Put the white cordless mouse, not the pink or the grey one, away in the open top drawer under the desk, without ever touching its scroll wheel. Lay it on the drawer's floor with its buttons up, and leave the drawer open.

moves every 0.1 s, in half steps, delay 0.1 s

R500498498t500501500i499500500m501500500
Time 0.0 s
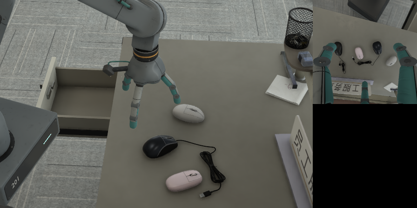C543 R496723492500600500535500594142t500418647i571541647m429541647e424628490

R502502506t500512500i490494500m510494500
R508508516
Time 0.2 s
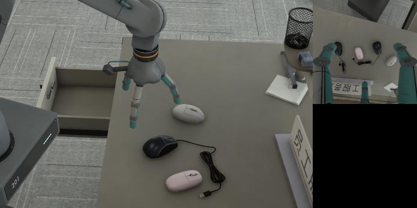C543 R496723491500600500535500594142t500419647i570541647m430541647e424628490

R519520537t500511499i491495499m509495499
R532530557t500507499i492495499m508495499
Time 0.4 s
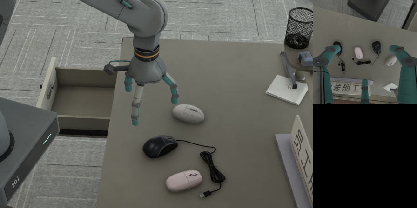C543 R496724493500600500535500594126t500429647i561535647m439535647e425628490

R542540577t500506500i497498500m503498500
R551548591t500505500i496498500m504498500
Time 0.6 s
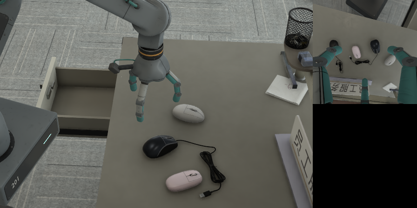C543 R499727499500600500535500594117t500433646i557533646m443533646e428630492

R555554599t500505502i486492501m514492501
R555556601t500499500i498499500m502499500
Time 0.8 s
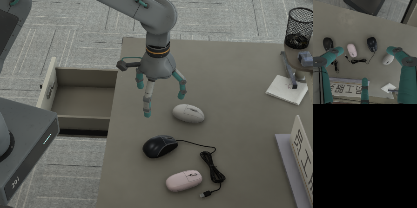C543 R504731507500600500535501594113t500436647i556532647m444532647e433632495

R555556601502502498500t500501500i495497500m505497500
R555558601t500499499i505503499m495503499
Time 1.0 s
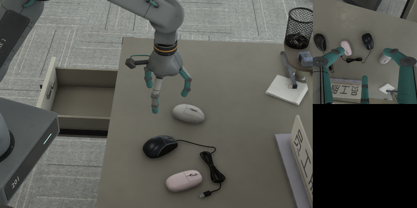C543 R509736516500600499535501594104t500437647i550529647m450529647e439637500

R555560599
R553562599500502500500
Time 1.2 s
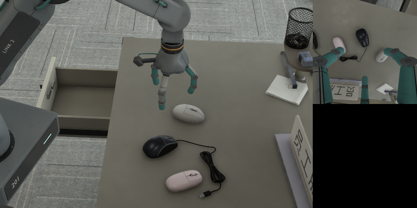C543 R514741525500600500536500593105t500437647i552530647m448530647e445641504

R553564597
R551568595
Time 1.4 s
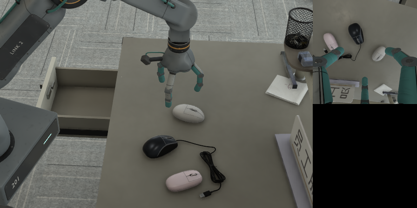C543 R518747534500600499536501593109t500437647i554531646m446531646e451647510

R549574591502500498500
R546578587
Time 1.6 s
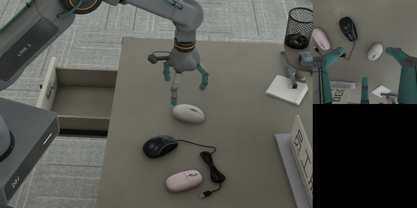C543 R523753542499600499537501593109t500437647i554531646m446531646e456655515

R540580575
R534580559
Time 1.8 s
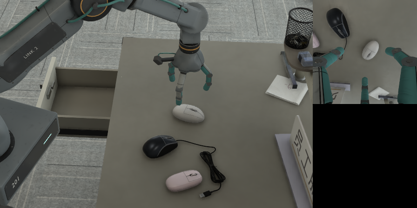C543 R527760550499600499537501593110t500437647i554531646m446531646e461663520

R523568539502502498500
R513552522
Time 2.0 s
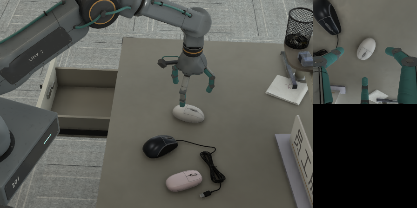C543 R530767555500600499537501593110t500437647i554531646m446531646e464670524

R504532508
hold
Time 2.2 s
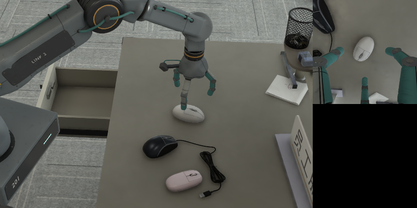C543 R531772557500600500537500593110t500437647i554531646m446531646e466675526

hold
hold
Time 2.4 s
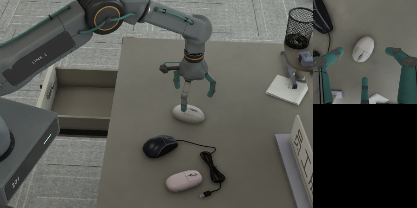C543 R531773557500600500537500593110t500437647i554531646m446531646e467676526

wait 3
R498496498
hold
hold
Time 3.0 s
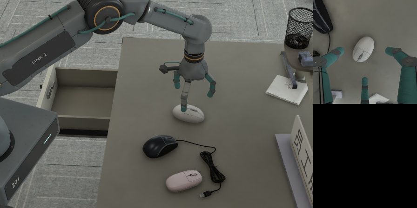C543 R531773557500600500537500593110t500437647i554531646m446531646e467676526

hold
R498510500t500505500i498499500m502499500
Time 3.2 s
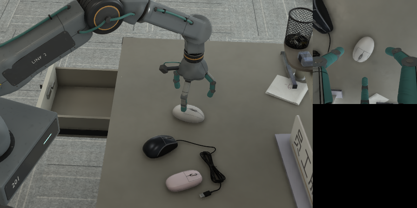C543 R531773557500600500537500593110t500437647i554531646m446531646e466676526

R496524502t500509500i493496501m507496501
R496546502t500503500i499499500m501499500
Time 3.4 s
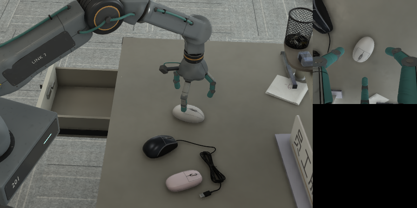C543 R531774557500600500537500593107t500439647i553531646m447531646e467676526

R496558502500502500500t500504500i494497500m506497500
R498562500t500497500i501501500m499501500
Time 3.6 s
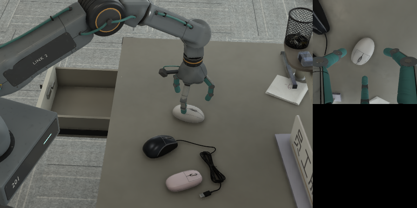C543 R531778557500600500537500593100t500442647i551529647m449529647e467678527

R498554500t500501500i496498500m504498500
R498540500t500502500i496497500m504497500
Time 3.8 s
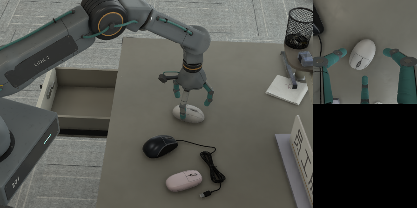C543 R531784557500600500538500592099t500442647i549529647m451529647e468681528

R498526500t500505500i496497500m504497500
R498514500i497498500m503498500
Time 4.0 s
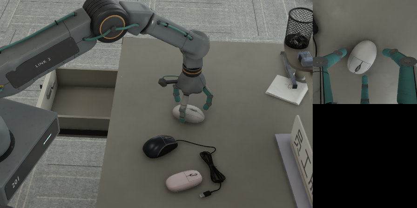C543 R531788557500600500538500592094t500444647i547527647m453527647e469684528

Rt500503500
Rt500502500
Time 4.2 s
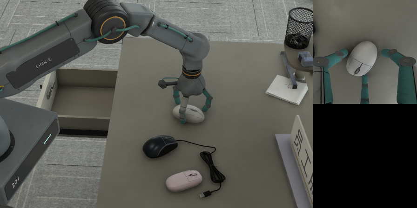C543 R530789557500600500538500592090t500446647i546526647m454526647e470685528

Rt500503500i496498500m504498500
Rt500505500i496498500m504498500
Ri496498500m504498500
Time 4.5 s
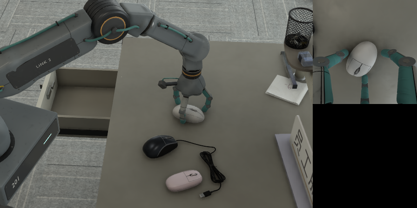C543 R530789557500600500538500592088t500448647i545526647m455526647e470685528

Rt500505500i496498500m504498500
Rt500505500i496498500m504498500
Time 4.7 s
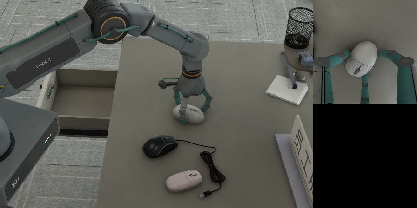C543 R530789557500600500538500592081t500451647i542524647m458524647e470685528

Rt500505500i496498500m504498500
Rt500505500i496497500m504498500
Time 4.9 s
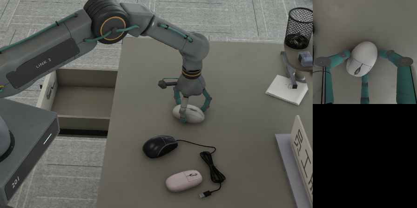C543 R530789557500600500538500592077t500453647i540523647m460523647e470685528

Rt500500499i496497500m500499500
Rt500499500i499500500
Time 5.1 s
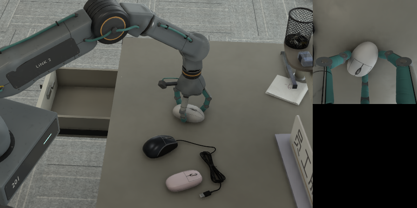C543 R530789557500600500538500592073t500456647i538522647m461523647e470685528

Rt500507499i492495499m509494499
Rt500516498i484491496m518490496
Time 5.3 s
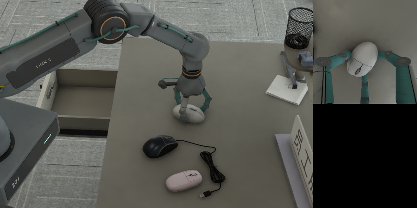C543 R530789557500600500538500592073t500454646i537521647m461522647e470685528

Rt500521495i477487492m525487492
R498496498i479487493m523487493
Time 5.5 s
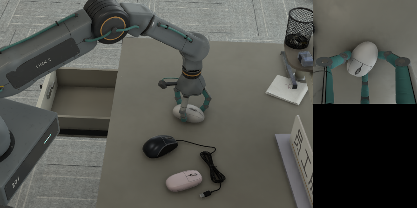C543 R530789557500600500538500592069t500456647i535521647m463522647e470685528

R498488498m521486493
R498476498m520485493
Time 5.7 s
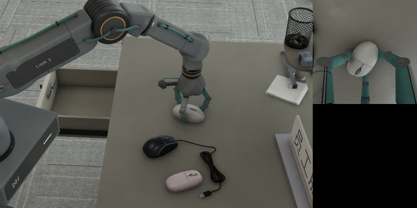C543 R530789557500600500538500592067t500457646i535521646m465523646e470685528

R500458498
R500442498
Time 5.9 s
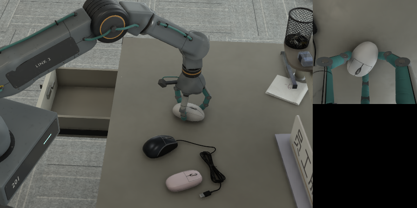C543 R530787557500600500538500592068t500457646i535521646m464522646e469684528

R500430498
R498426500
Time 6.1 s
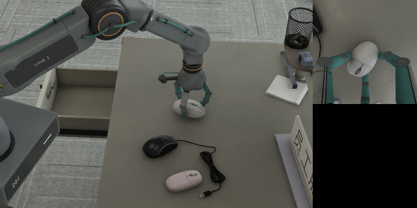C543 R531782557500600500538500592068t500457646i534521646m464522646e468682528

R498438500
R498454500i481486493m520484493
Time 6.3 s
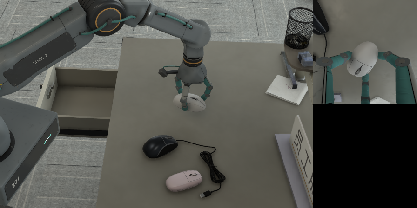C543 R530776557500600500538500592068t500457646i534521646m464522646e467678527

R498472498
hold
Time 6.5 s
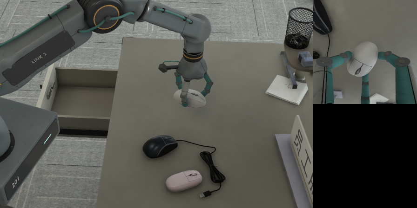C543 R530772557500600500538500592068t500457646i534521646m464522646e466676527

hold
hold
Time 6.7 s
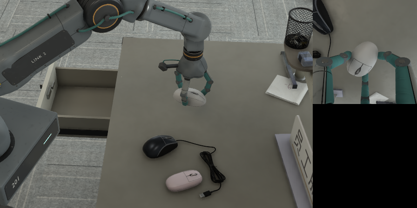C543 R530771557500600500538500592068t500457646i534521646m464522646e466675526

R488498508500498500500
R473498519500496500500
R449496535500492500500m519484493
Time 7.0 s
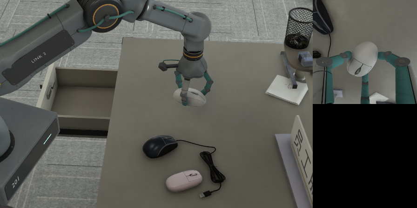C543 R530771558500600500538500593068t500457646i534521646m464522646e466675527

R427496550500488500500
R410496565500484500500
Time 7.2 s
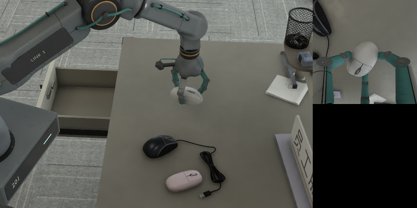C543 R527772560500600500536500593068t500457646i534521646m464521646e464673528

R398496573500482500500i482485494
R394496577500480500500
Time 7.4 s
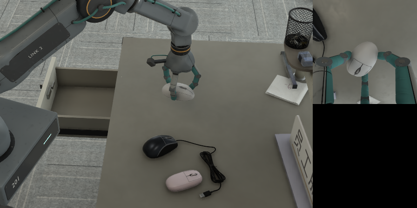C543 R519771565500600500532500595068t500457646i534520646m464521646e460669531

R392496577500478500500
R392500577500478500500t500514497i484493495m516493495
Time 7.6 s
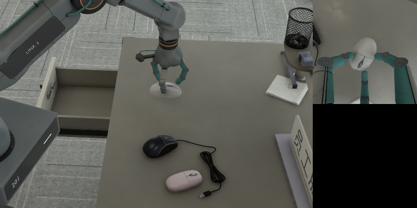C543 R510771572501600500526500596041t500469644i524512643m475512643e455666535

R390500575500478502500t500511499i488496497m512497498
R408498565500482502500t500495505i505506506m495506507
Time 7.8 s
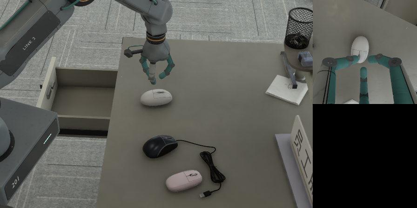C543 R501771579501600500520500598023t500476642i516506640m483506640e450663539

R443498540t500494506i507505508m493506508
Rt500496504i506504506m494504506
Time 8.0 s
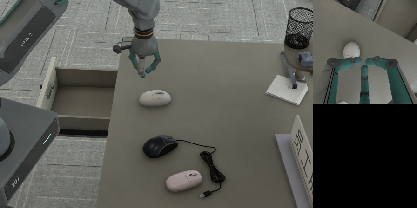C543 R492771585501600500514500599013t500481642i510505640m489506640e445661543

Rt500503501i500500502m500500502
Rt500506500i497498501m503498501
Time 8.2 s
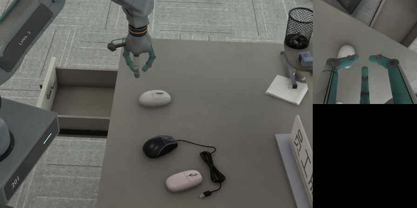C543 R489772587500600500512500599029t500475647i518510646m481511646e444661544

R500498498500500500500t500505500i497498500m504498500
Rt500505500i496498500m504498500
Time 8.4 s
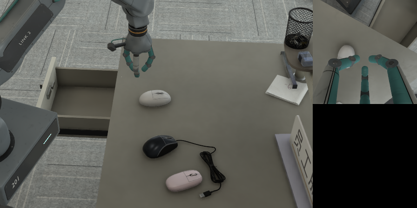C543 R489771587500600500512500599024t500478647i516509646m483510647e444661544

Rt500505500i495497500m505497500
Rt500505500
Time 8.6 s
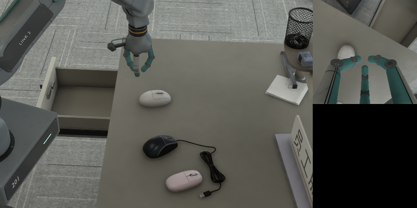C543 R489772587500600500512500599019t500481647i515508647m485509647e444661544

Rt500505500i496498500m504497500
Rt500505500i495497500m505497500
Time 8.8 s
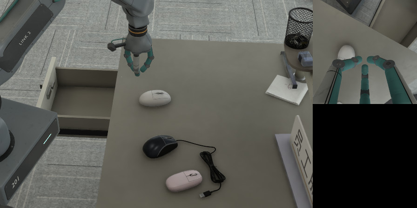C543 R489772587500600500512500599013t500485647i512507647m487507647e444661544

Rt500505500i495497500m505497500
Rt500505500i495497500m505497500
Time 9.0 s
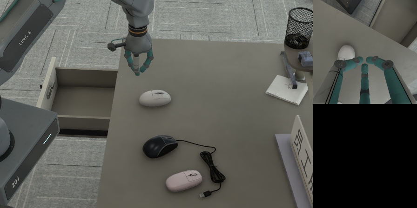C543 R489772587500600500512500599008t500488647i510505647m490506647e444661544

Rt500492500i508505500m492505500
R502498496500498500500t500479500i520512499m481511499
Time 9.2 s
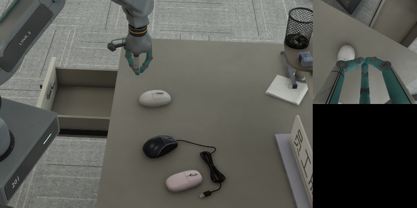C543 R489772587500600500512500599002t500491647i507504647m492504647e444661544

R506500492500496500500t500470500i530517499m471517499
R514500486500492500500t500465500i535520500m466520500
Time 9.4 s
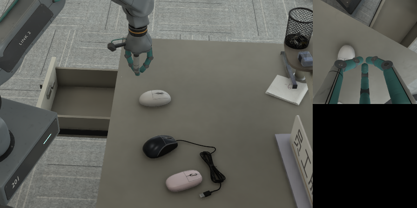C543 R489772587500600499512500599016t500483647i513507647m486508647e444661544

R517502482500488500500t500464500i532519500m468519500
R525502475500486500500
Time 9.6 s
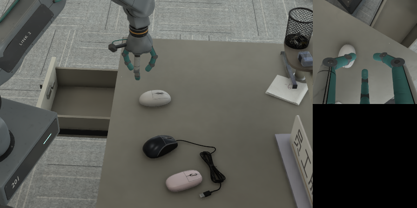C543 R490772586500600499510501600059t500462647i533519647m468519647e444661544

R529502471500486500500i512507499m488507499
R533504467500484500500t500496499
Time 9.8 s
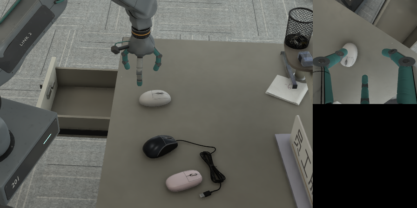C543 R492772585500600499505501600100t500441647i550529647m450529647e446662543

R535504465500484500500
R533504467500484500500
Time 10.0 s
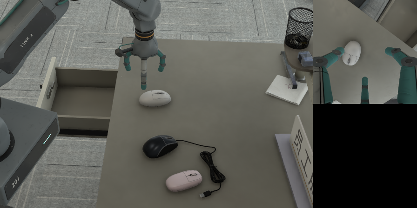C543 R495772582500600499501501600109t500437647i554531647m446531647e447662541

R529502471500486500500
R523502475500486498500
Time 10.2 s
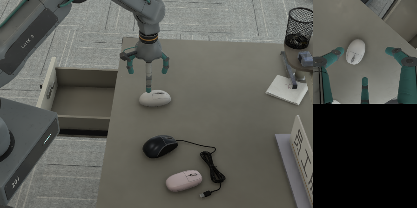C543 R498773579500600499496501600110t500437647i554531647m446531647e449663540

R519502479500486498500
R514500484500490500500
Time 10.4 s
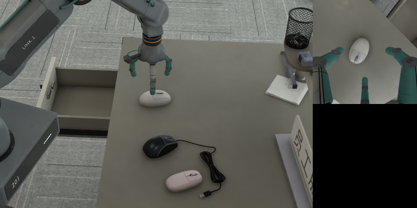C543 R500773577500600499492501600110t500437646i554531647m446532647e450663539

R508500490500494500500
R504498496500496500500
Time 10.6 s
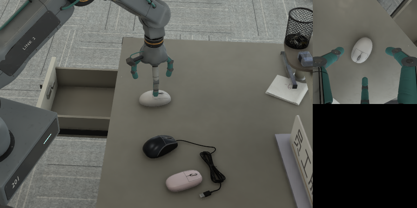C543 R502774576500600499488501599110t500437646i554531647m446532647e451664538

R500498498
hold
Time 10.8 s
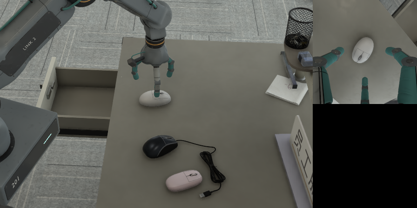C543 R502774575500600499487501599110t500437646i554531647m446532647e452664538

hold
R498510498t500505500i498499500m502499500
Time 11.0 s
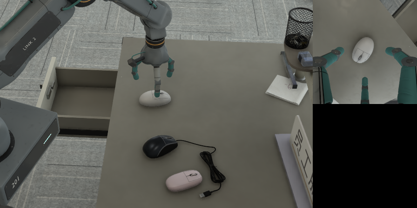C543 R502774575500600499486501599110t500437646i554531647m446532647e452664538

R498524500t500509501i493496501m506496501
R498546500500498500500t500503500i497498500m502498500
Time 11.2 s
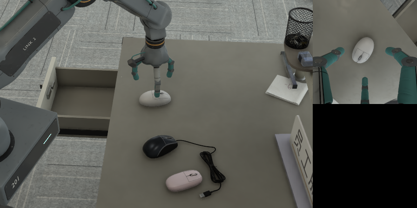C543 R502775575500600499486501599107t500439647i554531646m446531647e452664538

R498558500t500505500i494497500m506497500
R498560500t500508500i489494500m512493500
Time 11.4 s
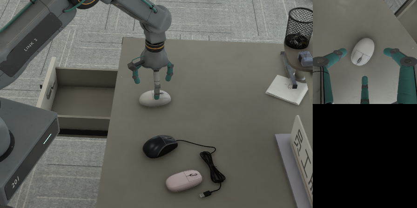C543 R502779575500600499486501599100t500443647i550529647m449529647e453666538

R498552498t500501500i496498500m504498500
R500538498t500499500i497498500m503498500
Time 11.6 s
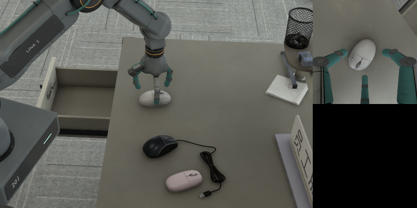C543 R502784575500600499485501599088t500448647i545526647m455526647e454669540

R500526498t500499500
Rt500502500
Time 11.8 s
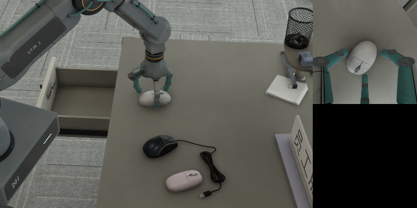C543 R502788575500600499485501599089t500445647i544526647m456526647e455672541

Rt500499500i499499500m501499500
R498500498t500504499i493496499m507496499
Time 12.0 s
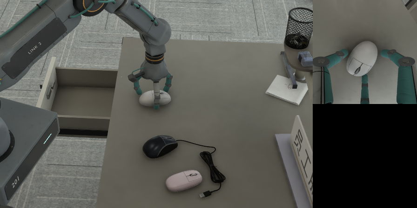C543 R502789575500600499485501599088t500447647i544526647m456526647e456673541

Rt500504500i496498500m504498500
Ri496498500m504498500
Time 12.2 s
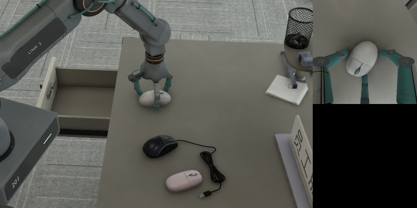C543 R502789575500600499485501599082t500448646i541524646m459524646e456673541

Rt500505500i496497500m504498500
Rt500505500
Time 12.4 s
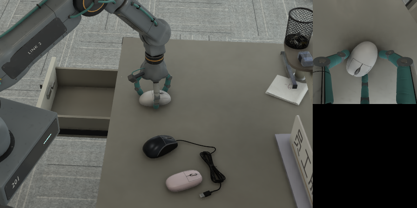C543 R502789575500600499485501599078t500450647i540523647m460523647e456673541

Rt500505500i496497500m504497500
Rt500501500i496498500m504497500
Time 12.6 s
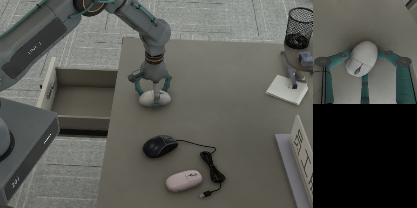C543 R502789575500600499485501599072t500454647i537521646m463522647e456673541

R500498500i499500500m500499500
Rt500508499i491495498m509495498
Rt500516497i483490495m517490495
Rt500521495i477487492m524487492
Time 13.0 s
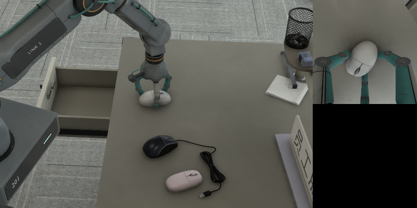C543 R502789575500600499485501599071t500453647i536521646m463521647e456673541

R498496498i479487493m522486493
R498488498t500519496
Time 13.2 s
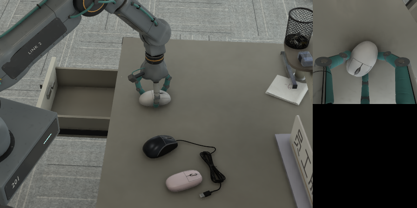C543 R502789575500600499485501599067t500455646i533520646m466521646e456673541

R500476498m520486493
R500458498i481487493
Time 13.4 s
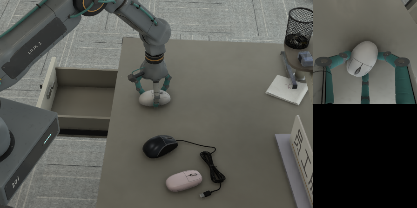C543 R502789575500600499485501599066t500456646i533520646m466521646e456673541

R500442500
R500430500
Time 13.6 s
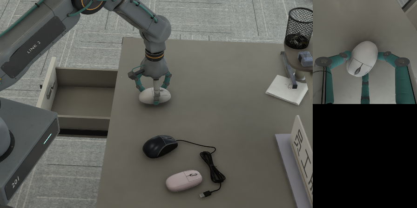C543 R502785575500600499485501599066t500456646i533520646m466521646e455671540

R498426500i481486493m519485493
R498438498
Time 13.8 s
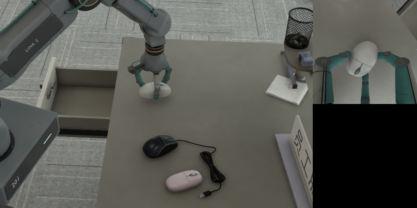C543 R502779575500600499485501599066t500456646i533520646m466521646e453668539

R498454498
R500474498
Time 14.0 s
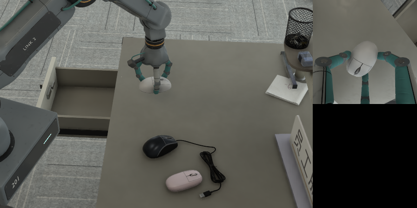C543 R502774575500600499485501599067t500455646i533520646m466521646e452664538

hold
hold
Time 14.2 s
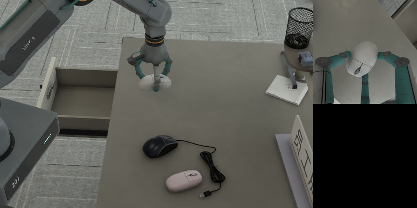C543 R502772575500600499485501599067t500455646i533520646m466521646e451663537

hold
R486498508500498500500
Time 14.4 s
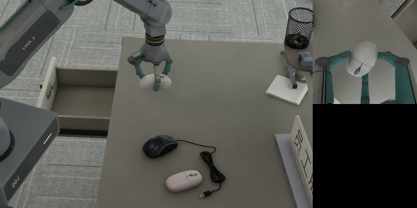C543 R502772575500600499485501599067t500455646i533520646m466521646e451663537

R473498519
R449498537500496500500i482485493m519484493
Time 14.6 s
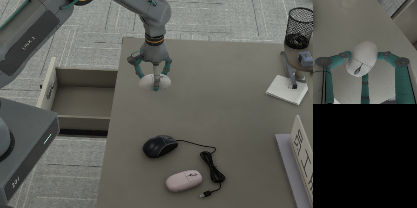C543 R501772576500600499485501599067t500455646i533520646m466521646e451663537

R429496554500494500500
R412496568502492500500
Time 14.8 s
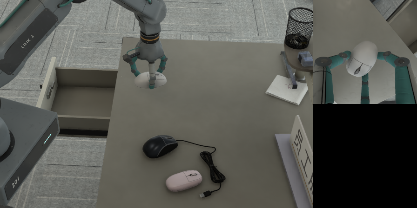C543 R497772580500600499484501599067t500455646i533519646m466521646e449662539

R400496577502492500500
R396496581500492500500
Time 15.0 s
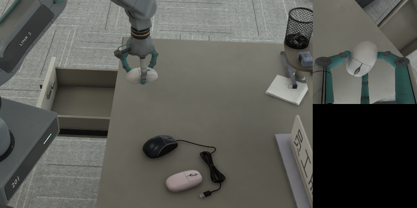C543 R489772586500600500481501598067t500455646i534519646m466520646e445661542

R394498583500492500500
R394498583500490500500
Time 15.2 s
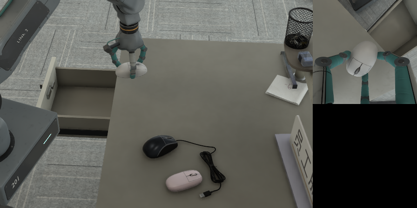C543 R480772593501600499479501598067t500455646i534519646m466520646e440660546

R394498581500490500500
R394500581500490502500t500519496m518484494
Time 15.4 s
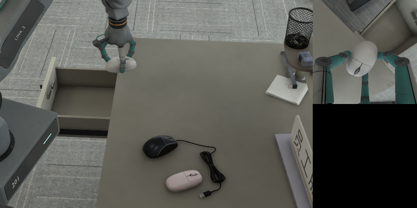C543 R470772600501600499476501597067t500455646i534519646m466520646e435659551

R396508581502492502500
R404530577502492502500
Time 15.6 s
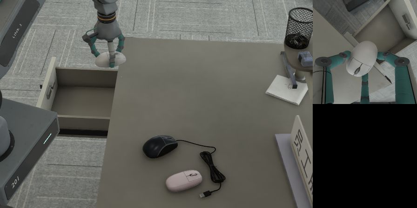C543 R461772607501600499473501596067t500455646i533519646m466520646e429660555

R412554568502492500500
R428582556500492500500
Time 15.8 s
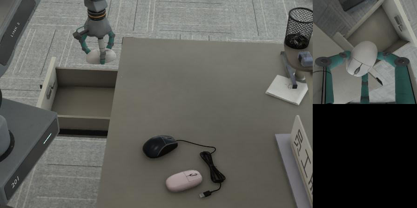C543 R453775614500600500471501596067t500455646i533519646m465520646e425662559

R443602544
R461618529i483485494m518484493
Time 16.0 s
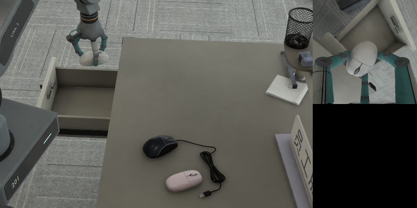C543 R446783619501600499469501595067t500455646i533519646m465520646e422666564

R475624519502498500500
R484628508
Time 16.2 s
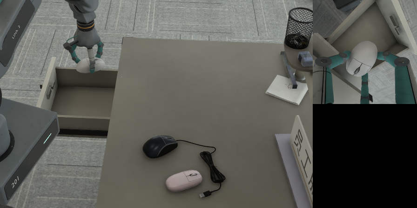C543 R443793622501600499468501595067t500454646i533519646m465520646e421674569

R492630504
R496632500
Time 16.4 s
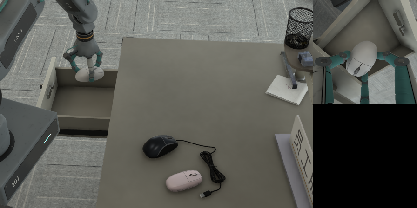C543 R442805623500600499468501595067t500454647i533519646m465520646e421682573

R498630498
R500624498
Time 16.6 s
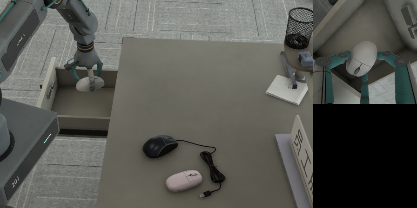C543 R442817623500600499468501595067t500454647i533519646m465519646e422691576

R500616498
R500600498
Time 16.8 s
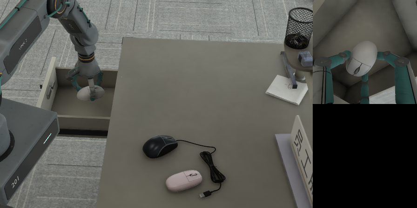C543 R442828623500600499468501595067t500454647i533519646m465519646e423700578

R500582496
R500558498
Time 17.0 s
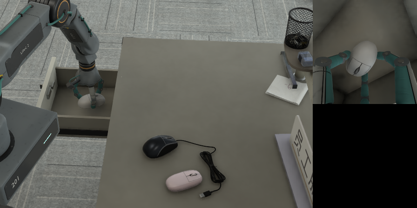C543 R441837623500600499468501595067t500454647i533519646m465519646e423709579

R500538498
R500518498i484485494m517484494
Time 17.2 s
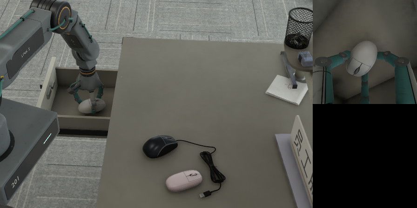C543 R442842623500600500468501595067t500454647i533519646m465519646e424715580

hold
hold
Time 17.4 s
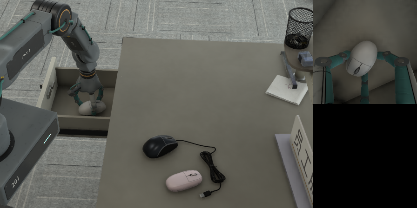C543 R442843623501600500468500595067t500454647i533518646m465519646e424717580

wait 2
R500502500
R500506500
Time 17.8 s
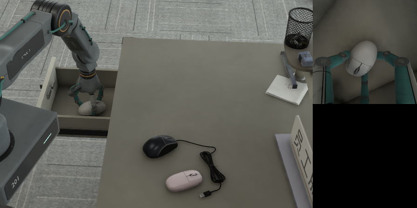C543 R442844623501600500468500595067t500454647i533518646m465519646e424717580

R500510498
R500512498
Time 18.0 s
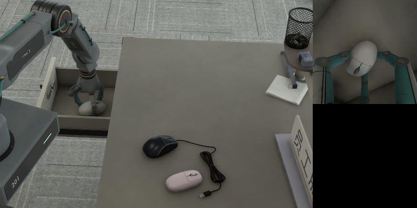C543 R442844623501600500468500595067t500454647i533518646m465519646e424718580

R500512498i485485494
R500512500
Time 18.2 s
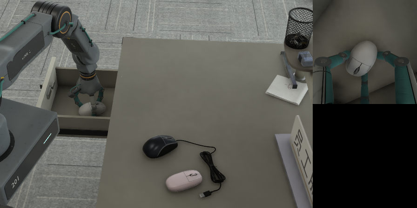C543 R442845623500600500468500595067t500454647i533518646m465519646e424719580

R500496498
R500496498
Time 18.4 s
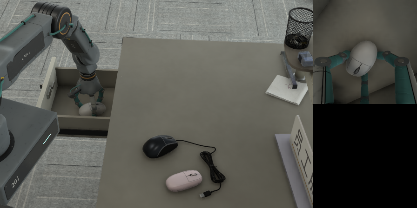C543 R442846623501600500468501595067t500453646i534518646m465519646e424720580

hold
hold
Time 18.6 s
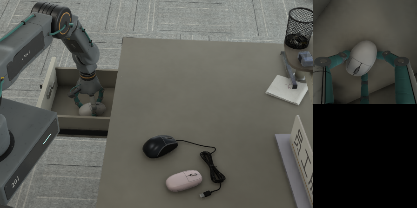C543 R442846623501600499468501595067t500453646i534517646m466519646e424719580

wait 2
Rt500514498i490491497m511490497
Rt500503500i498498500m503497500
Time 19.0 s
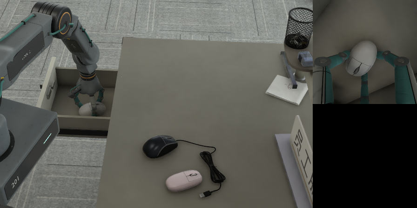C543 R442846623501600500468501595067t500453646i534517646m466519646e424719580

Rt500498500i501501500m499501500
Rt500496500i503502500m497502500
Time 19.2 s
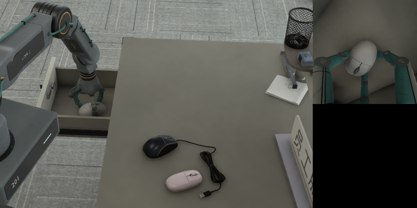C543 R442846623501600500468501595069t500452647i534518646m465519647e424719580

Rt500494500i508504500m492504500
Rt500484500i519512500m481511500
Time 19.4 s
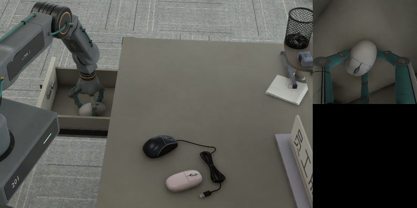C543 R442846623501600500468501595073t500450647i536519646m463520647e424719580

Rt500488500i516510500m485509500
Rt500495500i510507500m491506500
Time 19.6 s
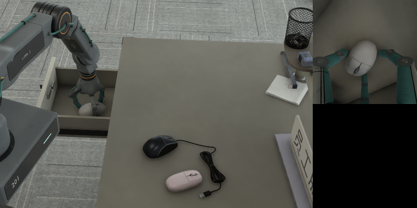C543 R442846623501600500468500595094t500441647i546525647m453526647e424719580

Rt500502500
Ri500501500
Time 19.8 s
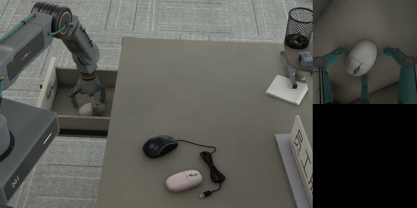C543 R442846623501600500468500595104t500439647i552529647m448529647e424719580

R500494498
R500484498
R500466500
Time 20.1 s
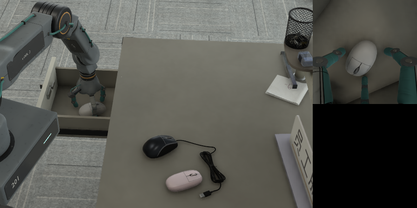C543 R442846623501600500468500595103t500440647i552529647m448529647e424719580

R500440500
R500414498
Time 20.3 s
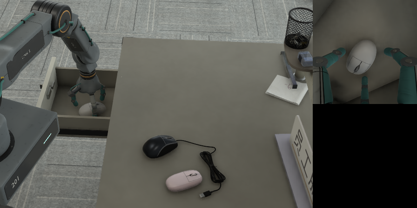C543 R442843623501600500468500595103t500440647i551530647m448529647e424717580

R500388498
R500372498
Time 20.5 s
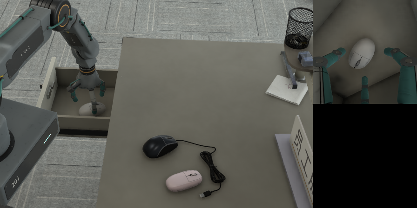C543 R442837623501600500468500595103t500440647i551530647m448529647e424711580

R500362498
R500360500
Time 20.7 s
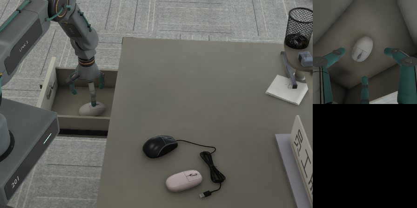C543 R442826623501600500468500595103t500440647i551530647m448529647e423701578

R500366498
R500382498
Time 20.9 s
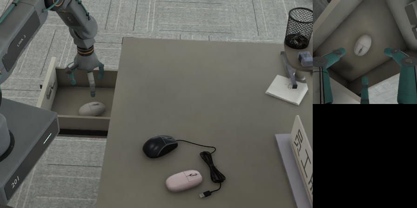C543 R442814623501600500468500595103t500440647i551530647m448529647e422691576

R500410498
R500440498
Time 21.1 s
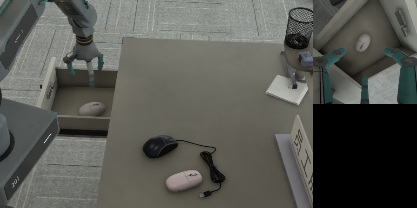C543 R442803623501600500468500595103t500440647i551530647m448529647e421682573

R500468500
hold
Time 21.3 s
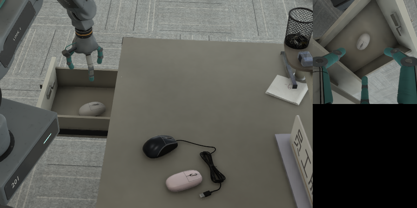C543 R442797623501600500468500595103t500440647i551530647m448529647e420678572

hold
hold
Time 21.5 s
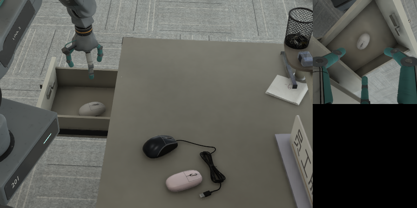C543 R441796623501600500468500595103t500440647i551530647m448529647e420677571

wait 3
R502498498
hold
hold
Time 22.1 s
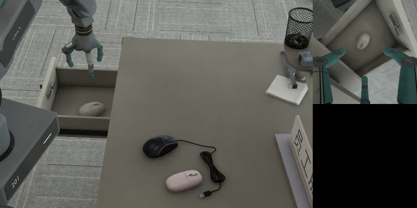C543 R442796623501600500468500595103t500440647i551530647m448529647e420677571

hold
hold
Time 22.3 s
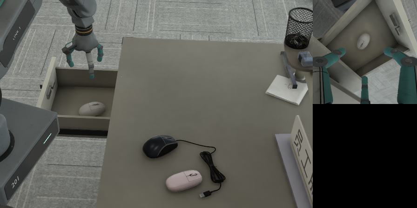C543 R442796623501600500468500595103t500440647i551530647m448529647e420677571

hold
hold
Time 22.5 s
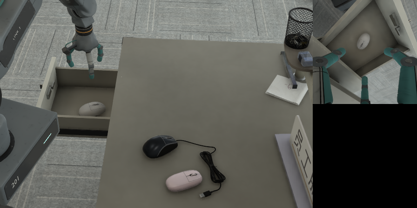C543 R442796623501600500468500595103t500440647i551530647m448529647e420677571

hold
hold
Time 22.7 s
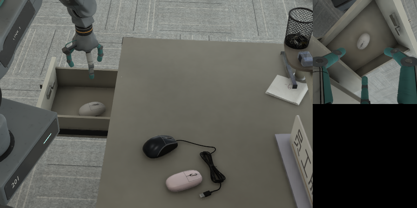C543 R442796623501600500468500595103t500440647i551530647m448529647e420677571

hold
hold
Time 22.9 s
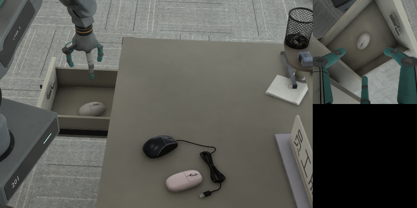C543 R442796623501600500468500595103t500440647i551530647m448529647e420677571

done
